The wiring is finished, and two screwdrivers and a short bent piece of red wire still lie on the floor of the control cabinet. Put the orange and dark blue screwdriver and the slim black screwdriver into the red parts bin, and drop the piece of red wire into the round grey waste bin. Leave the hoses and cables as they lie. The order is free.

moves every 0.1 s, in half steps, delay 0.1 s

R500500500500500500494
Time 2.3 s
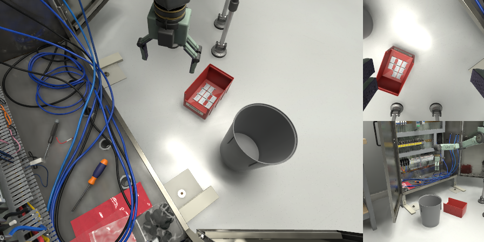C566 R495599336500600500401500517120e450544414

R493496493
R481490480498502500481
R463480460494506501500
R444472442492510501477
R431466430490510501500
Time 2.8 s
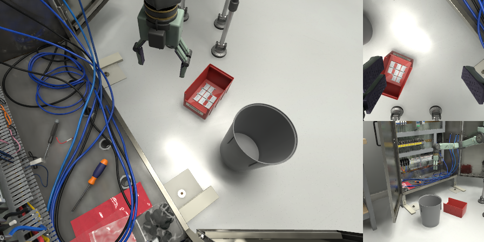C566 R488595328499600497402500521094e450541412

R428464426488510503479e499466476
R431466428488510503500
R428464426488512503475
R428464426488512503500
R430464426488510503477
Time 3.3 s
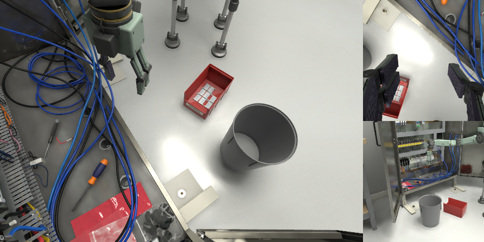C566 R468585308496599488405500530060e451534404

R428464426488510503500e513464462
R428464426489510505500
R428464426491510505500
R428464426491512505500
R442470439491510505500
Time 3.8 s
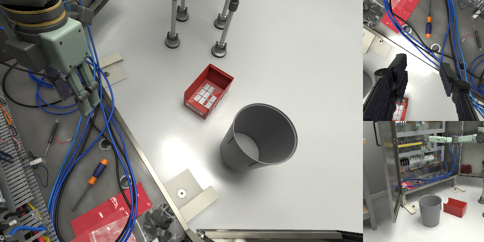C566 R449575289492598480408500540045e458524391

R458478457493506505500
R475488475494504503500
R489496489
hold
hold
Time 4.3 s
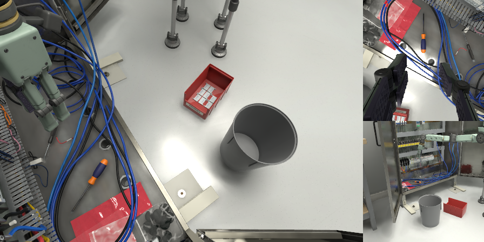C566 R443572283490597477409500543045e462521386

hold
R500502500
R500510500e498502500
R500518500e498514502
R500526502e498526502
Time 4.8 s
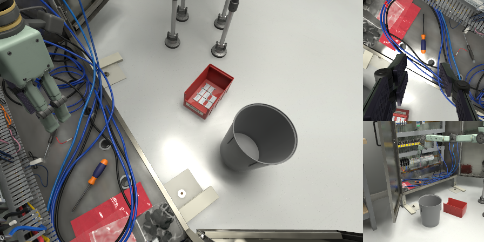C566 R443574283489597477410500543045e462522386

R502534502e498534502
R500542500e500540500
R500548498e500546500
R500552500e500550500
R500550500e500548500
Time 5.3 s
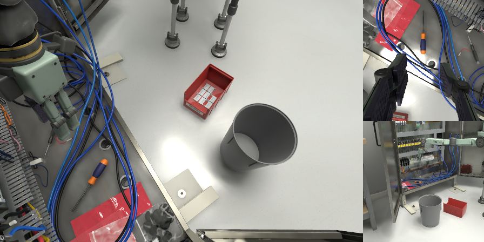C566 R443586283489597477410500543045e461534386

R500546500e500546500
R500546500e500546500
R500544500e500544500
R500544500e500544500
R500544500e500544500
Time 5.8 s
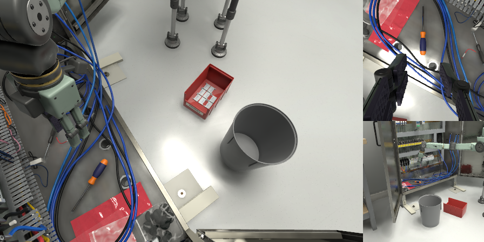C566 R443598283489597477410500543045e462546386

R500542500e500544500
R500542500e500542500
R500538500e500540500
R500544500e500542500
R500542500e500542500
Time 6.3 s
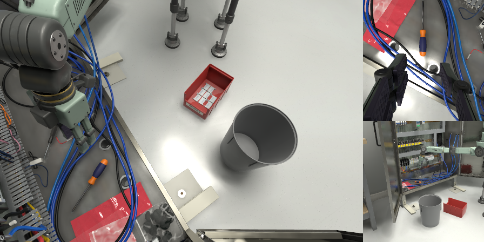C566 R443610283489597477410500543045e462558386

R500542500e500542500
R500540500e500542500
R500542500e500542500
R500540500e500542500
R500542500e500542500
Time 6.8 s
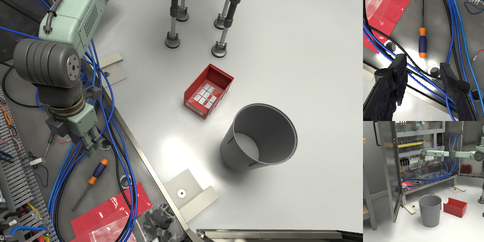C566 R443621283489597477410500543045e462569386

R500540500e500540500
R500542500e500540500
R500540500e500540500
R500540500e500542500
R500544500e500544500
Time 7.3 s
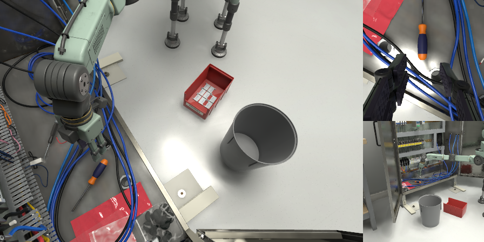C566 R443632283489597477410500543045e462580386

R500542500e500540500
R500538500e500538500
R500532500e498536500
R500526500e498532500
R500516500e500520498
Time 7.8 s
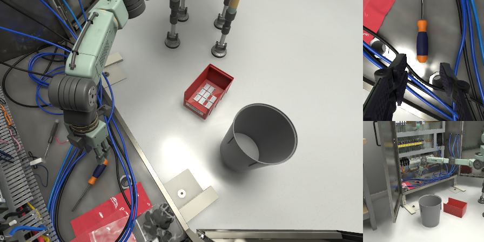C566 R443642283489597477410500543045e461590387

R500506500
hold
hold
hold
hold
R500510496
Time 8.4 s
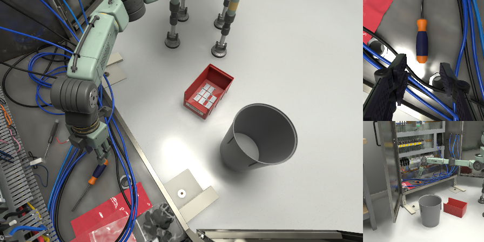C566 R443643283489597477410500543045e461591386

R497522490
R494540485502500500500
R491550479
R493556479
R494554481500500500500
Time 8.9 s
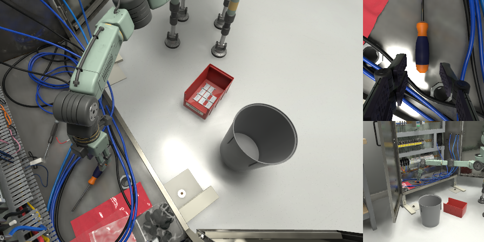C566 R441653278490597478410500543045e468594380

R494546485
R495540489
R497532490
R499524492
R500512496
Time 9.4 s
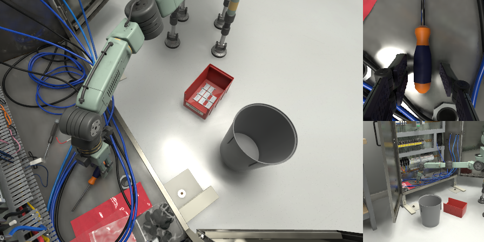C566 R440663275490597478409501543045e477596374

R498504500
R498500500
R500500500502500500460
R500500500502500500460
R500500500500500500460
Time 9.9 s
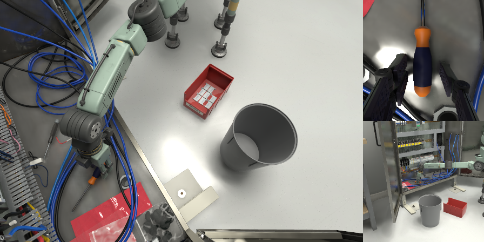C566 R440663275490597478409500543040e479596372

R500500500500500500460
hold
hold
hold
hold
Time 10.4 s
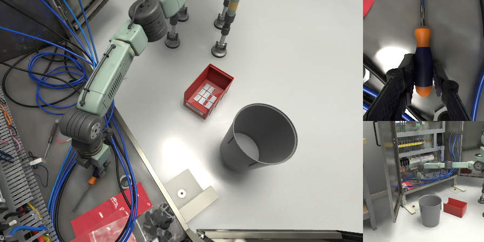C566 R440664275490597478409500542024e479596372

hold
R500494502
R502484504
R505466507
R509450511
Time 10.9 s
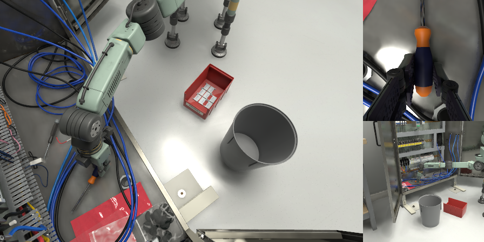C566 R441660276490597478410500543024e475596375

R516436518e448482539
R523434521500500500500
R521440520
R518458514
R511476509
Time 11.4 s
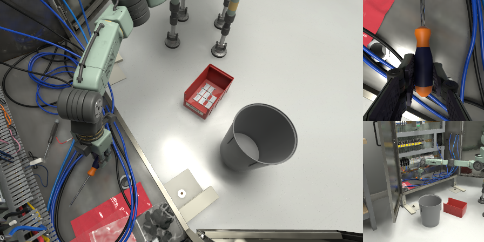C566 R446645281489597478410500543024e464592384

hold
R500500500
hold
R502498502
R509500511500502500500
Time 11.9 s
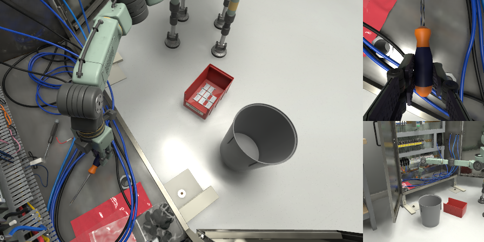C566 R446644281490597478410500543024e464592384

R521502524500504502500
R542506545499506504500
R561508567499508504500e452524564
R570512576500510504500e459520560
R572510580502510504500
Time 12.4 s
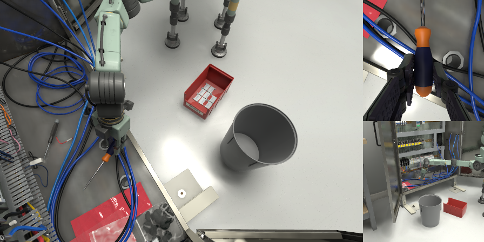C566 R459646295484596478412497548024e454597397

R570510576502508502500
R568510574502508502500
R570512576502510504500e488518530
R572512578503510506500e491512523
R572510578502510504500e496516517
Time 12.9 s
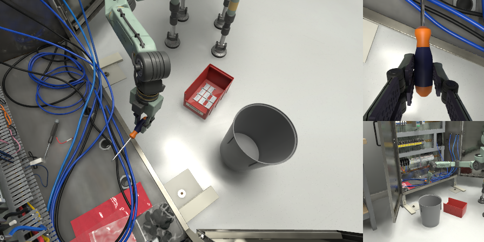C566 R478648316478595479417493555024e449603407

R568512574502510504500e500520512
R570512576502510504500e499500504
R570512574502510504500e491458495
R572514580504510503500e492444487
R573516582504510503500e499442478
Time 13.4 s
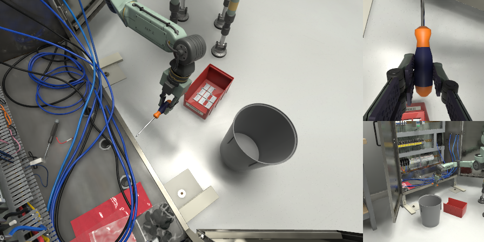C566 R497652336473595482423489563024e448598408

R575516581504512503500e510442465
R577518583504512503500e518442453
R575520583504510503500e530456446
R575520581502510504500e537460439
R575520581502510502500e546478436
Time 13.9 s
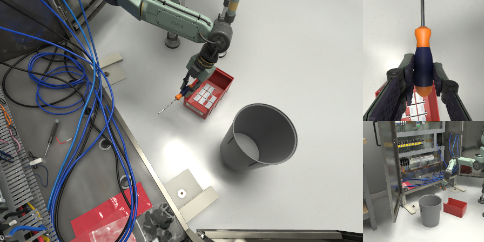C566 R517657358467594487430485570024e453585396

R575524583504510501500e558480428
R573526584504510501500e564504430
R573528584504510501500e570534433
R573536584504508500500e576536434
R568544578504508500500e583528435
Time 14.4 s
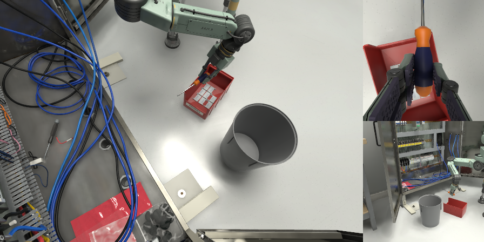C566 R537665380465593492436482575024e470588378

R559552569506506497500e571540453
R545560555505506493500e550554478
R533560538503504492500
R521556526503502492500e505556509
R514552516503500492500e494550517
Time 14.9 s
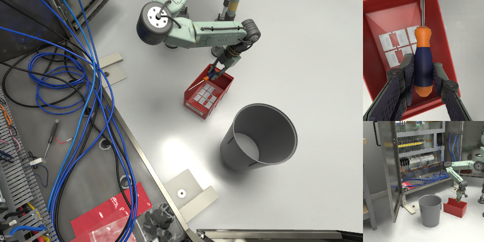C566 R548680394469595497439483577024e483601371

R509550511503500494500
R505548507503500494500
R502550504503500492500
R502550502503498492500
R500550500503498492500e483530524
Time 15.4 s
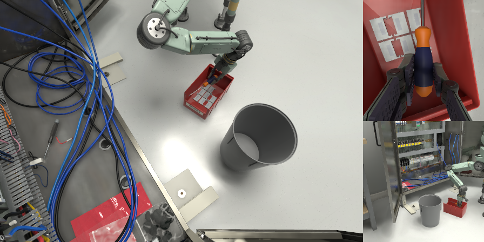C566 R550694396475597499437484576024e481609375

R500550498501500492500e476540533
R498546496501500494500e480534531
R498538498501498494500
R498530498501498496512
R498516498
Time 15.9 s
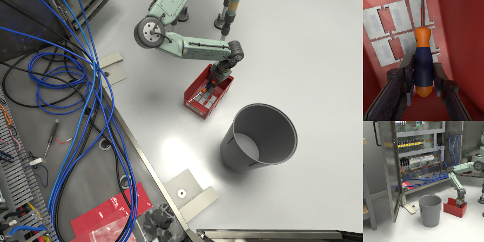C566 R549705395481598501435487575024e476616382

hold
hold
hold
hold
hold
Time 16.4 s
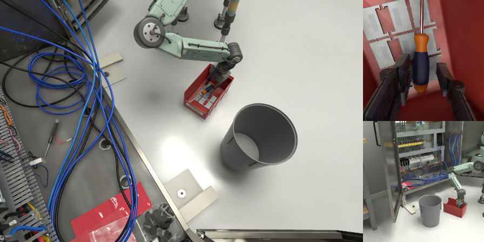C566 R549706395481598501435486575036e476617382

R500498500
R500486498
R498470496498500502500
R484450484497498504500
R472436473497494504500e479444491
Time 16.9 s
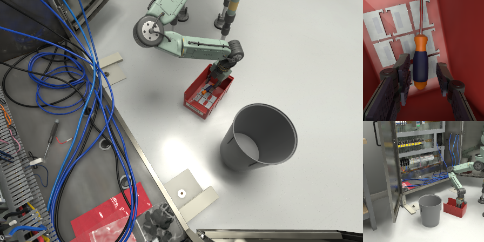C566 R548700394479598500435486575036e475613381

R464432466499492504500
R459440465499492504500
R457448465498492502500
R458454467498492502500
R458460469498492502500
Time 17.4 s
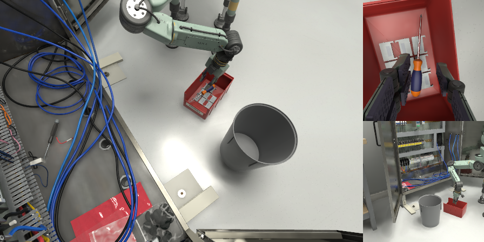C566 R537684385477597496430486570036e465597384

R452458468498490500500e460436531
R439452463498490500500e451422544
R426446457496488500500
R418448456496486500500
R412448457498486502500
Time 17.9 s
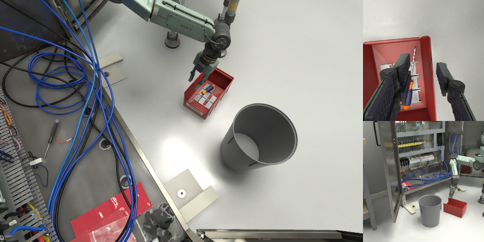C566 R519670374478597491423488562036e451577399

R412450457498486502500
R412452457496486500500e468430587
R408454455496486500500e475436588
R408454455498486500500e480448583
R408458459498486500500e487458576
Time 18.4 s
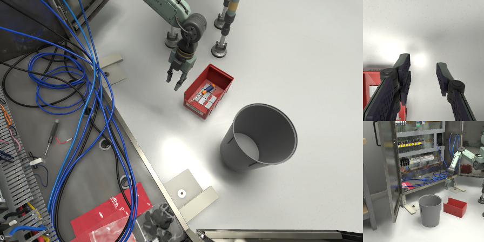C566 R495658363479597487415489552036e444560422

R404458458498486500500e493460569
R408462457498486500500e486492566
R406460455496484500500e484518563
R406464459498484500500
R402462458498486500497
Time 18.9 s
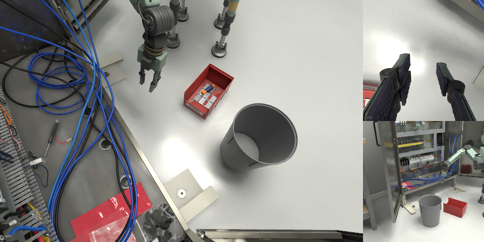C566 R469647352482597482409490540036e441558439

R404466458498486500500
R400468458496484500500e498502516
R402474458496484500500
R402476458496484500500
R398482456498484500500
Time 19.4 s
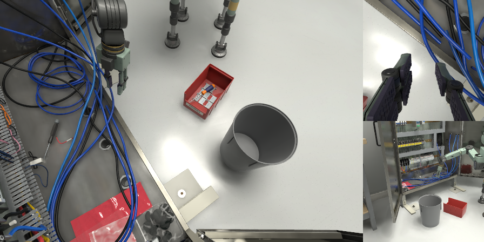C566 R443638341485596478404492527033e440560442

R400488456498486500500e497522478
R400498456498486500500e498524470
R398502456496484502500e498532464
R402510460496486502500e499536460
R406514459496486502500e502540453
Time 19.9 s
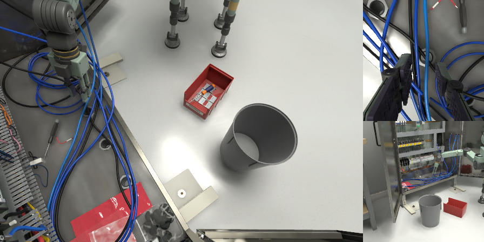C566 R415637329489596474401493514033e439569434

R417518462498488502500e508536449
R425518465498488502500e509536444
R434518470498490502500e511534446
R444518475496492502500e512526452
R461516481498494502500
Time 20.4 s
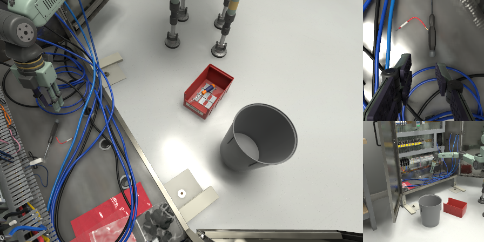C566 R396642321492596472400493504033e442578419

R472508485498496502500
R487504492
hold
hold
hold
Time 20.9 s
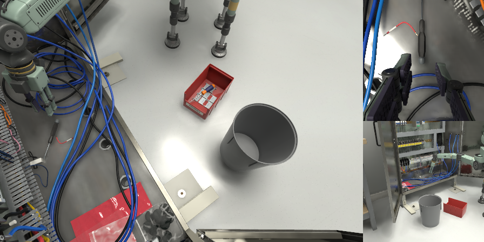C566 R392643319492595471400492502033e443580415

R500510496
R499522492498502496500
R498540486497504492500
R496550480497504490500
R498556480497504492500
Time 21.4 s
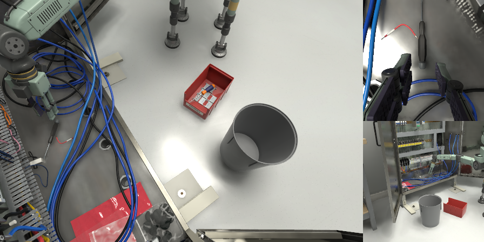C566 R392651316496595469400497504033e446586409

R498552482498504496500
R498546484498502498500
R498542486
R499532490
R499520492500502500500
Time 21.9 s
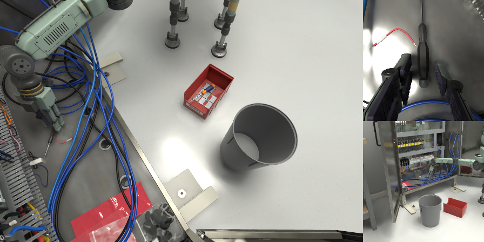C566 R391663313498595468400500506033e451593400

R500510496
hold
R500506498
R500506498500500500467
hold
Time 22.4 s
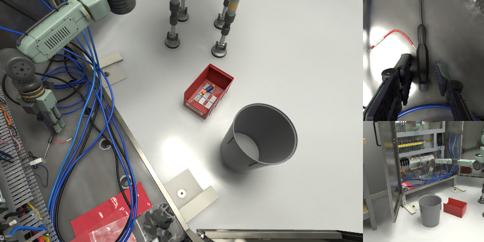C566 R391663312498595468400501507033e453594397

hold
R498506498498500502500
R498506500
hold
hold
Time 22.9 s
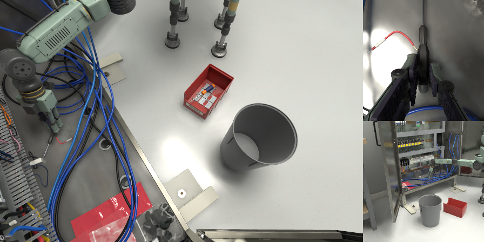C566 R391663312498595467400501507016e453594398

hold
R498502502
R499494504
R499480510
R504458514e471470540
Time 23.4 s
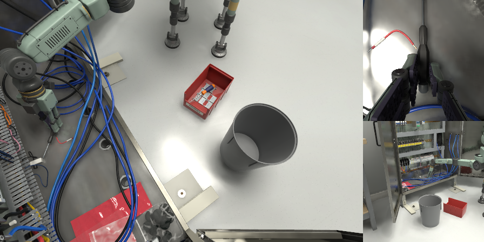C566 R391662313498595467400500507016e450593402

R510444519
R517434522
R521436524
R521446520
R514468514
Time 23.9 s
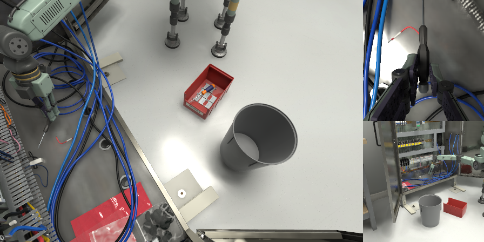C566 R396647318497594467400500507016e443583416

R507484505
hold
hold
hold
R508498503
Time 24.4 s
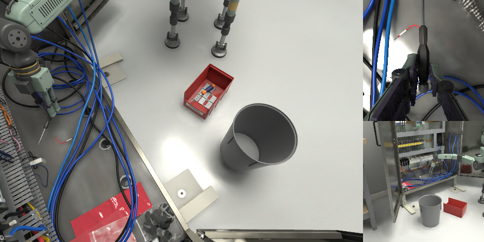C566 R396645319498595468400500507016e442582418

R517494506502500500500
R530490510e493480523
R540488513504500500500
R544486517
R546486516504500500500
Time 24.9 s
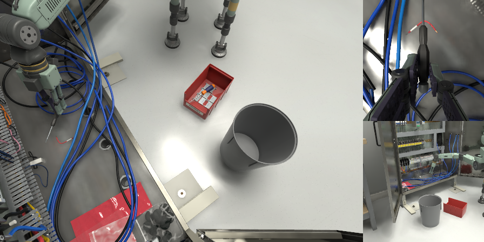C566 R405642322497595469400499507016e440578424

R551488518504500500500
R555488519506500499500
R563486522506502499500e498466529
R570484526506502501500
R576486531506500501500
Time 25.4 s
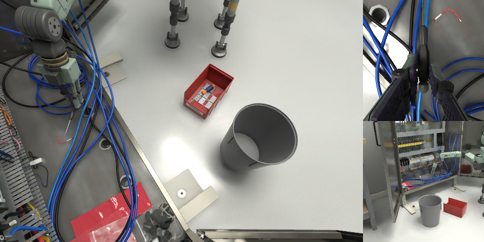C566 R421638327496596474400498508016e439570432

R583490532508500499500
R587492535508502499500e502468518
R596496538508502501500
R596500540508502501500
R600504540508502501500e505474505
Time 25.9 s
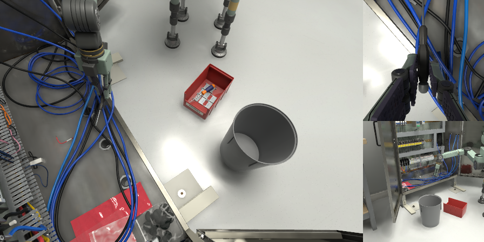C566 R445637337494598480401496509016e440563438

R602508542508502501500e506472501
R602512544508500501500e507476493
R600516542510500501500e506482485
R600518542508502501500e507486477
R600522544508502501500e508488471
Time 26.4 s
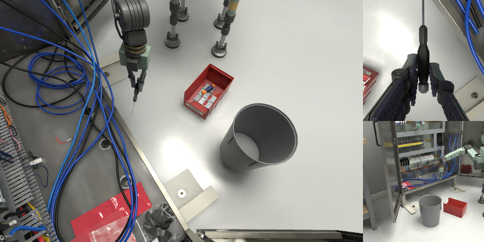C566 R473641348492599487401493511016e441556436

R600522544508502501500e509492463
R600522544508502501500e510496454
R596524542508502501500e512500448
R598528544508502499500e517502439
R596530544506502499500e518510435
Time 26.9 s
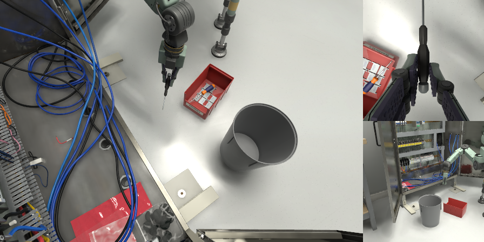C566 R499647360490599494401491512016e445555423

R598532546506502501500e521518425
R595534547506502501500e526524420
R595538547506502499500e534530415
R593542549504502500500e539536412
R589548547504502500500
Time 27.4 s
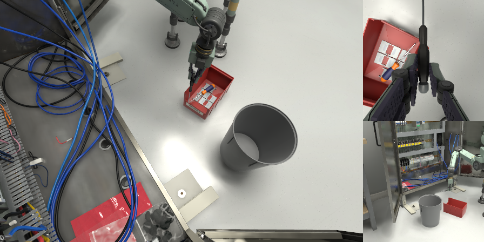C566 R525657373489599499402489514016e453562400

R580550544502504500500
R567552540
R552550532500502498500
R539546525500504496500
R531540520498504498500e527538470
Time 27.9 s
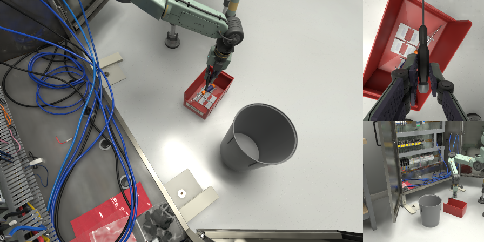C566 R542671382489599500402490516016e464577383

R524542517496502499500e525536475
R522544517496502499500
R520548516
R518550516496502499500
R516552514496504497500
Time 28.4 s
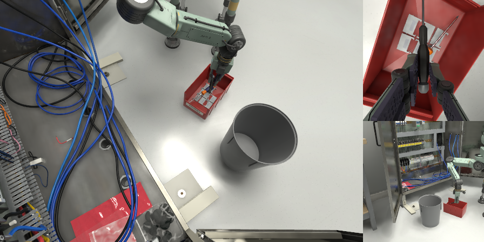C566 R548684387490599497402491519016e471589377

R514552514496504497500e517544494
R511550511496502499500e519540494
R511550511494502499500e520544496
R509550511e514544500
R507548509496502499500e512540502
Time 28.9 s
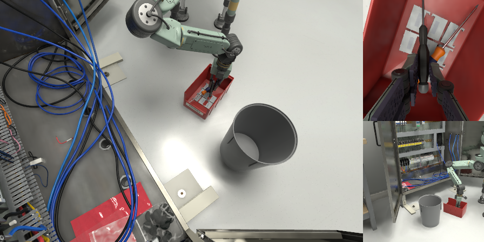C566 R551697390492599493403493522016e475601376

R505540507496504499500e510532503
R505530505
R502516502
hold
hold
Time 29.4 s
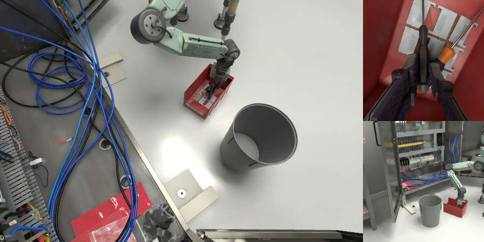C566 R552704391492599491403494523016e477606377

R500498500500500500512
hold
R500500500
hold
hold
hold
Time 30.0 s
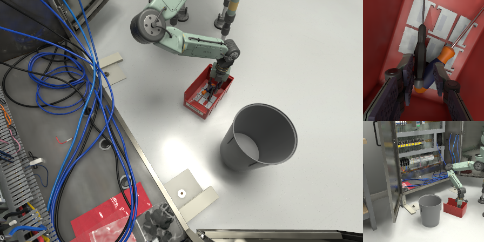C566 R552704391492599491403494523028e477606377

R496488497
R489474491
R475460479502502500500
R460448469502506500500
R442442455500512498500e440418534
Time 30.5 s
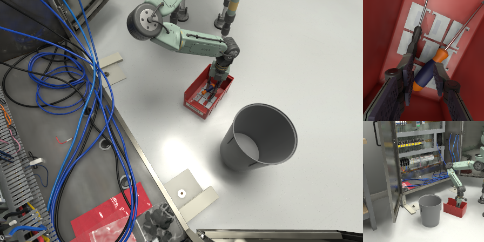C566 R548698388492599492403494524028e470598379

R431442446500514498500
R429450448500514498500
R432458452498514498500
R440466459498514498500
R447470460498512498500e471450542
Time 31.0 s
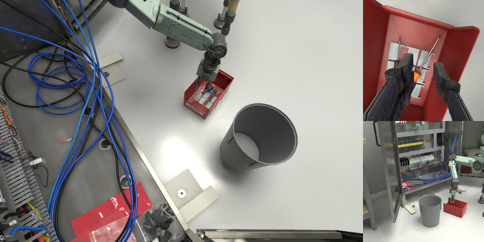C566 R530684375493599492407497536028e455578393

R449472462498510498500
R447470460498512498500
R436466456498514498500
R425464449498516498500
R418460444496518499500e480456553
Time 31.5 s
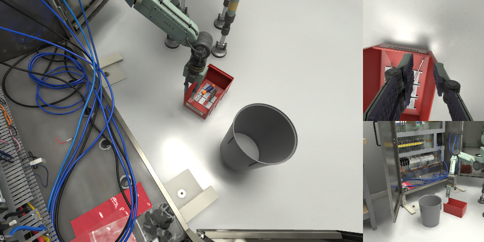C566 R514675364494599491412499547028e448567406

R416460442496520499496e488460546
R410460439496520499500e489464544
R410462441496520499494
R412462440494520499500
R412462440494518499500
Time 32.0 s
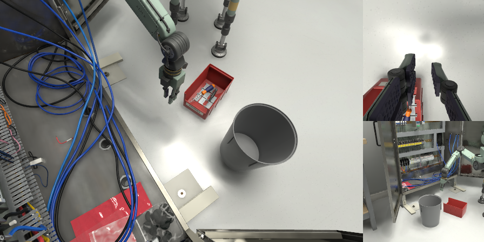C566 R491665349494599488422503562022e445559418

R408462441496520499500
R410464443496520500495e497496510
R410466443494520501500e502494500
R408466443494520501496e502496498
R406468443494520501500
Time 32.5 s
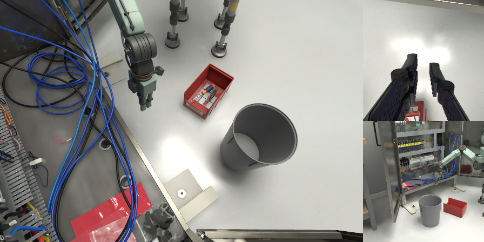C566 R466655333493599485435507576016e445558420

R408470445494520501500
R404472445494520501500
R403474446494520501500e505512477
R401478446494520501500
R399480450494522501500
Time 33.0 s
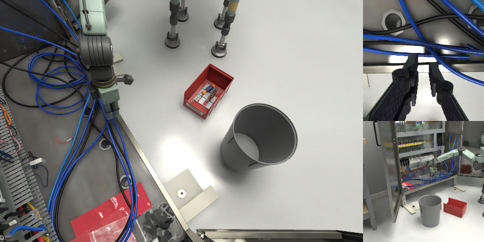C566 R440647318490598482450511586015e445562415

R406488455494520501500
R404488458494520503500e513526462
R413496465494518503500e515524460
R426498473494514503500e514522466
R445502481496510502500
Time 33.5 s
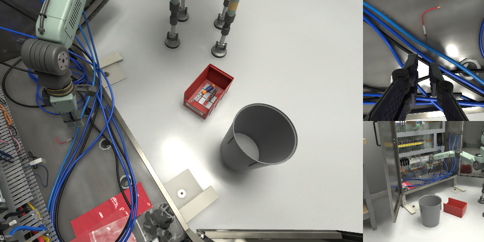C566 R416644308487597480466515593015e448570405

R466502488498508502500
R483502494498504502500
R496500497
hold
hold
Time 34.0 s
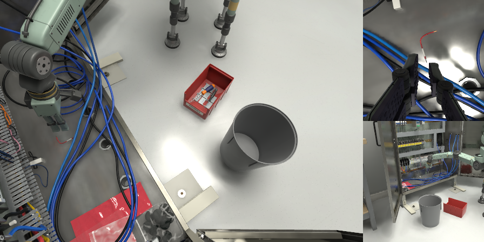C566 R409644305485597479470516594015e450572402

R496510499
R493522493
R488540485502500500500
R481550480
R481558480502498500500
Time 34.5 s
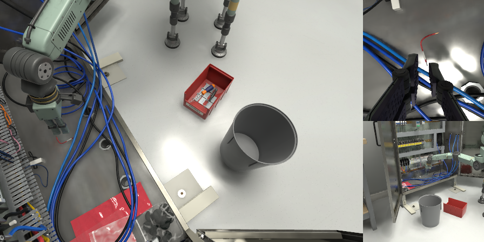C566 R407650303485597479470515594015e453579397

R484556484502498500500
R493550489
R497544494
R498532498
R502522500500500500493
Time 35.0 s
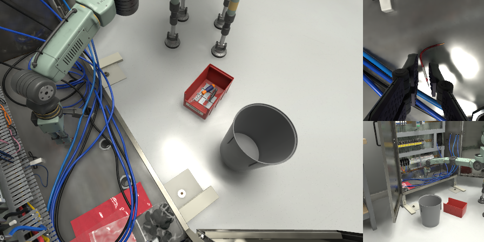C566 R404663300486597481469514594015e459589389

R502510498
R504510498
R505508505502500498500
R504508520507500495500
R504508532511500493500
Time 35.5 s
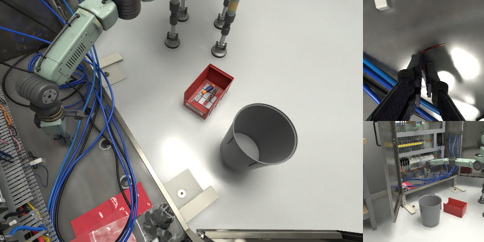C566 R405664301487597481470514594005e460590388

R503508540513500490500
R504510546515500490500
R504510546513500492500e485492512
R506508546509500495500
R504510546507500495500
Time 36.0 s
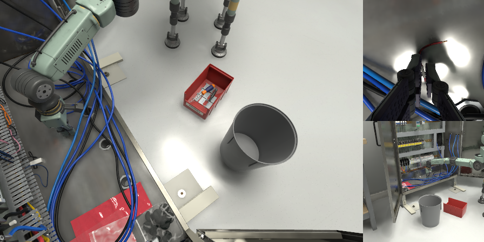C566 R405664310493599490470507595005e455587393

R505510540
R504508532504500498508
R501500522
R498488512
R499462504502498500500
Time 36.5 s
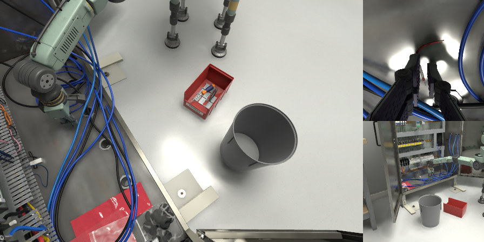C566 R406664318495600493470506595013e450585401

R500440498502492500500
R502446498502480500500
R506466499504470500500
R506476499504466500500
R508480497504464500500e507488489
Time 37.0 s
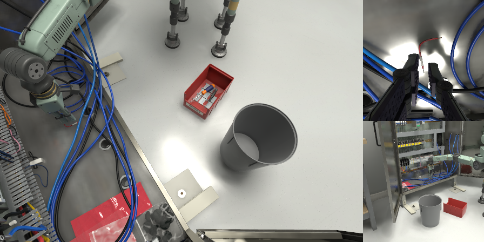C566 R407653318496600494455503589013e450580401

R506484499506464499500e510488487
R508486497506466501500e510490487
R506490499504474500500
R504492500502480500500
hold
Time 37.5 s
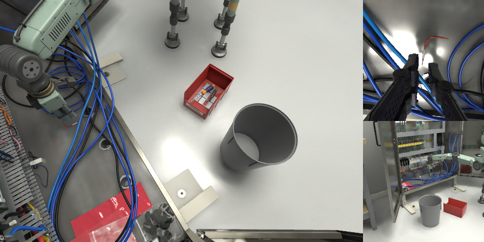C566 R408649317498600497431500572013e452578398

hold
R500500500500500500500
R500500500
R500502500
R496510499500506500500
R494520497500514500500
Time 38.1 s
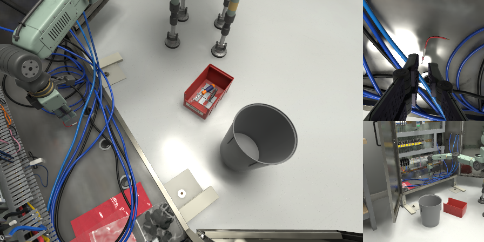C566 R408649317498600497430500572013e452578398

R491538495500524500500
R489552493500530500500
R489558495500526500500
R494554497500516500500
R496542499500508502500
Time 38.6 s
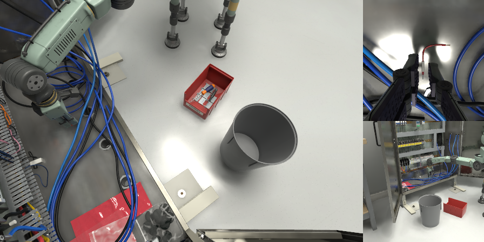C566 R406662316498600498447501584013e456587392

R498530498
R498514498
R498510498500500500487
R498510500
hold
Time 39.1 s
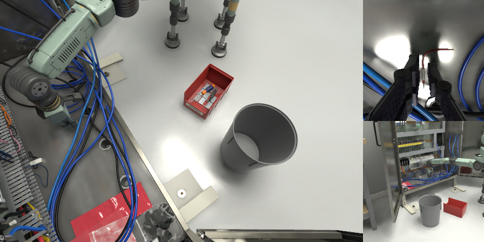C566 R406665315498600498448501585006e458590390

hold
hold
hold
hold
R496500502
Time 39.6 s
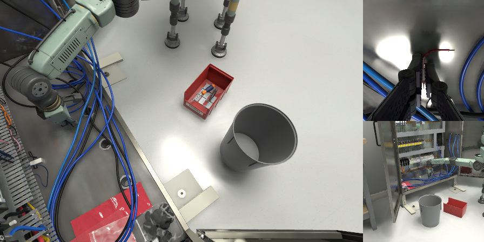C566 R406665315498600498448501585003e458590390

R497490504
R502470504
R507448505e477456523
R515436508
R520434516
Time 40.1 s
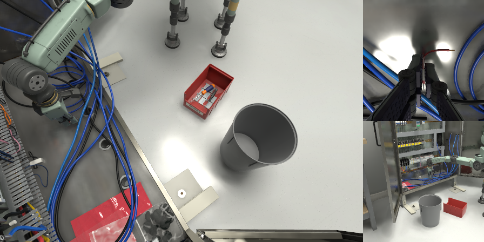C566 R407656317497600498448500585003e453582396

R522442517
R518454514
R511474507
hold
hold
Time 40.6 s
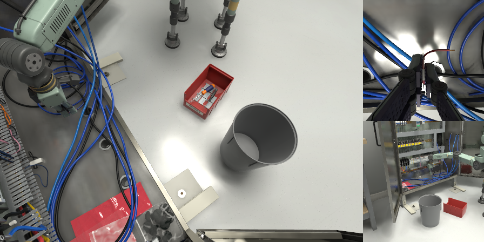C566 R411646319497600498448500585003e449574403

hold
R518496500
R542492499e494476515
R570484495500500502500
R590482495
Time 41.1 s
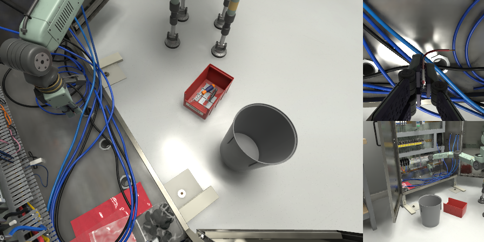C566 R420644319496600498448500585003e448570405

R602480495502500500500
R610480494502500500500e504466503
R606482495e510464497
R608484495502500500500e513468490
R608484495e514474486
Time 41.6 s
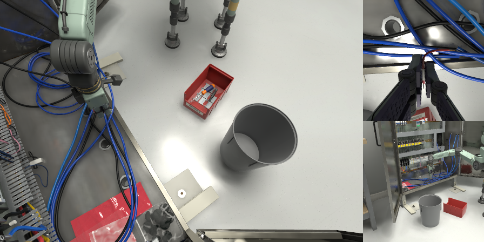C566 R448640317495600499448498585003e450561407

R608484495502500500500e518476480
R610486494e521478475
R610488494502502502500
R606490495
R608490495e528484466
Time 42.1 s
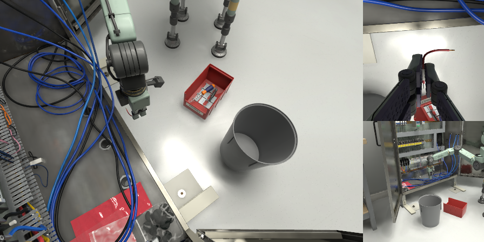C566 R477636316493600501449496586003e455556400

R610490494500500500500e534482464
R608490495e529504460
R608492495502500500500e527520458
R606492495
R608492495500500502500
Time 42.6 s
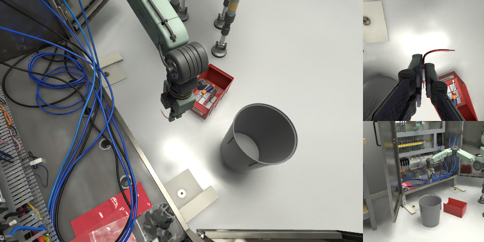C566 R507634314493600501449495586003e464556389

R610492496e552494451
R606496497e557494453
R606498495e557500455
R608500495502500500500e565504452
R610502494e571504453
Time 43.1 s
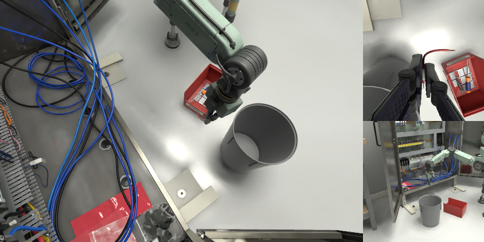C566 R536632312492600502449494586003e479555375

R608510497
R608514497500500500500
R608520497
R606528495e582520464
R600538498e579522470
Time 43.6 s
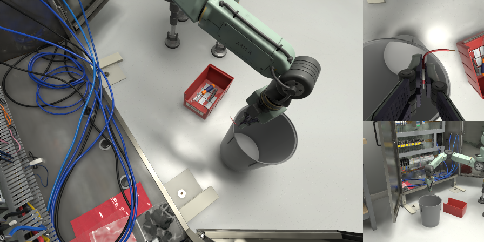C566 R565637311491600503449493586003e500560364

R596542498e575530474
R574542499e560532480
R552532498500500498500e541524489
R526518499
hold
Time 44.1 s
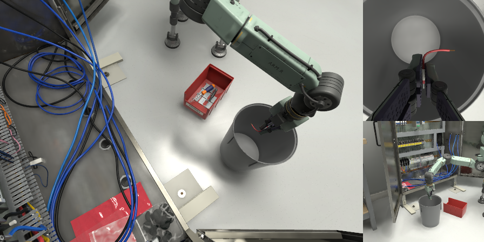C566 R583646310492600503449493586003e515567359

R500500500
hold
R500500500500500500524
hold
hold
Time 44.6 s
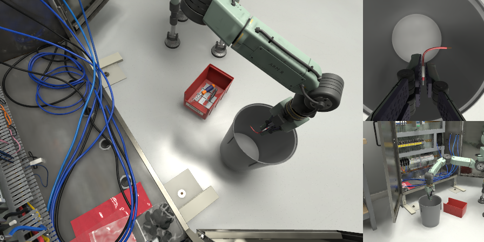C566 R583646310492600503449494586013e515567359

hold
hold
hold
R500498500500500500507
R502486500
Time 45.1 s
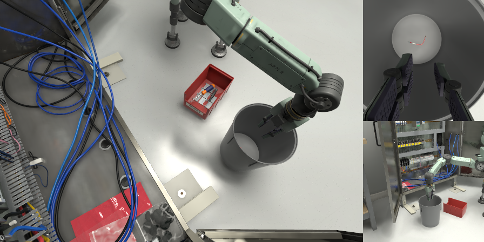C566 R583646310492600503449494586030e515567359

R502470500500500500525
R504444498
R504426498500500500530e503462508
R504416498e505456509
R504422500500500500520e505462509
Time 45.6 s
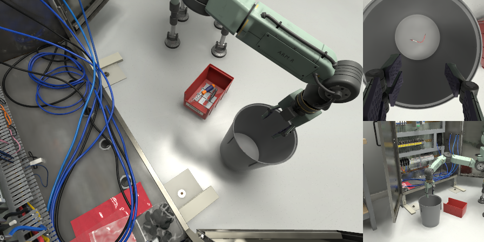C566 R584631310492600502449494586069e515559361

R502440500e505472507
R502462500
R502480498
hold
hold
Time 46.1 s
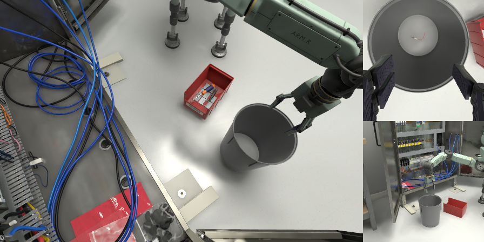C566 R585621310492600502449494586080e516555362

hold
hold
hold
hold
hold
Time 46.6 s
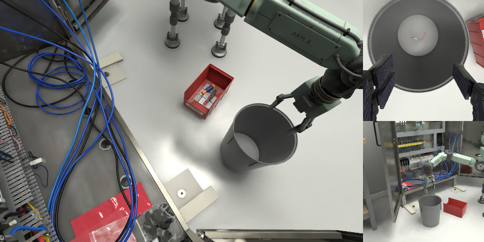C566 R585621310492600502449494586080e516555362

hold
hold
hold
hold
hold
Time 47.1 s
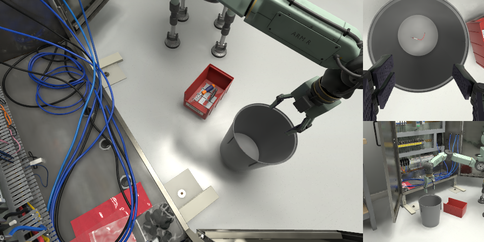C566 R584621310492600502449494586080e516555362

done
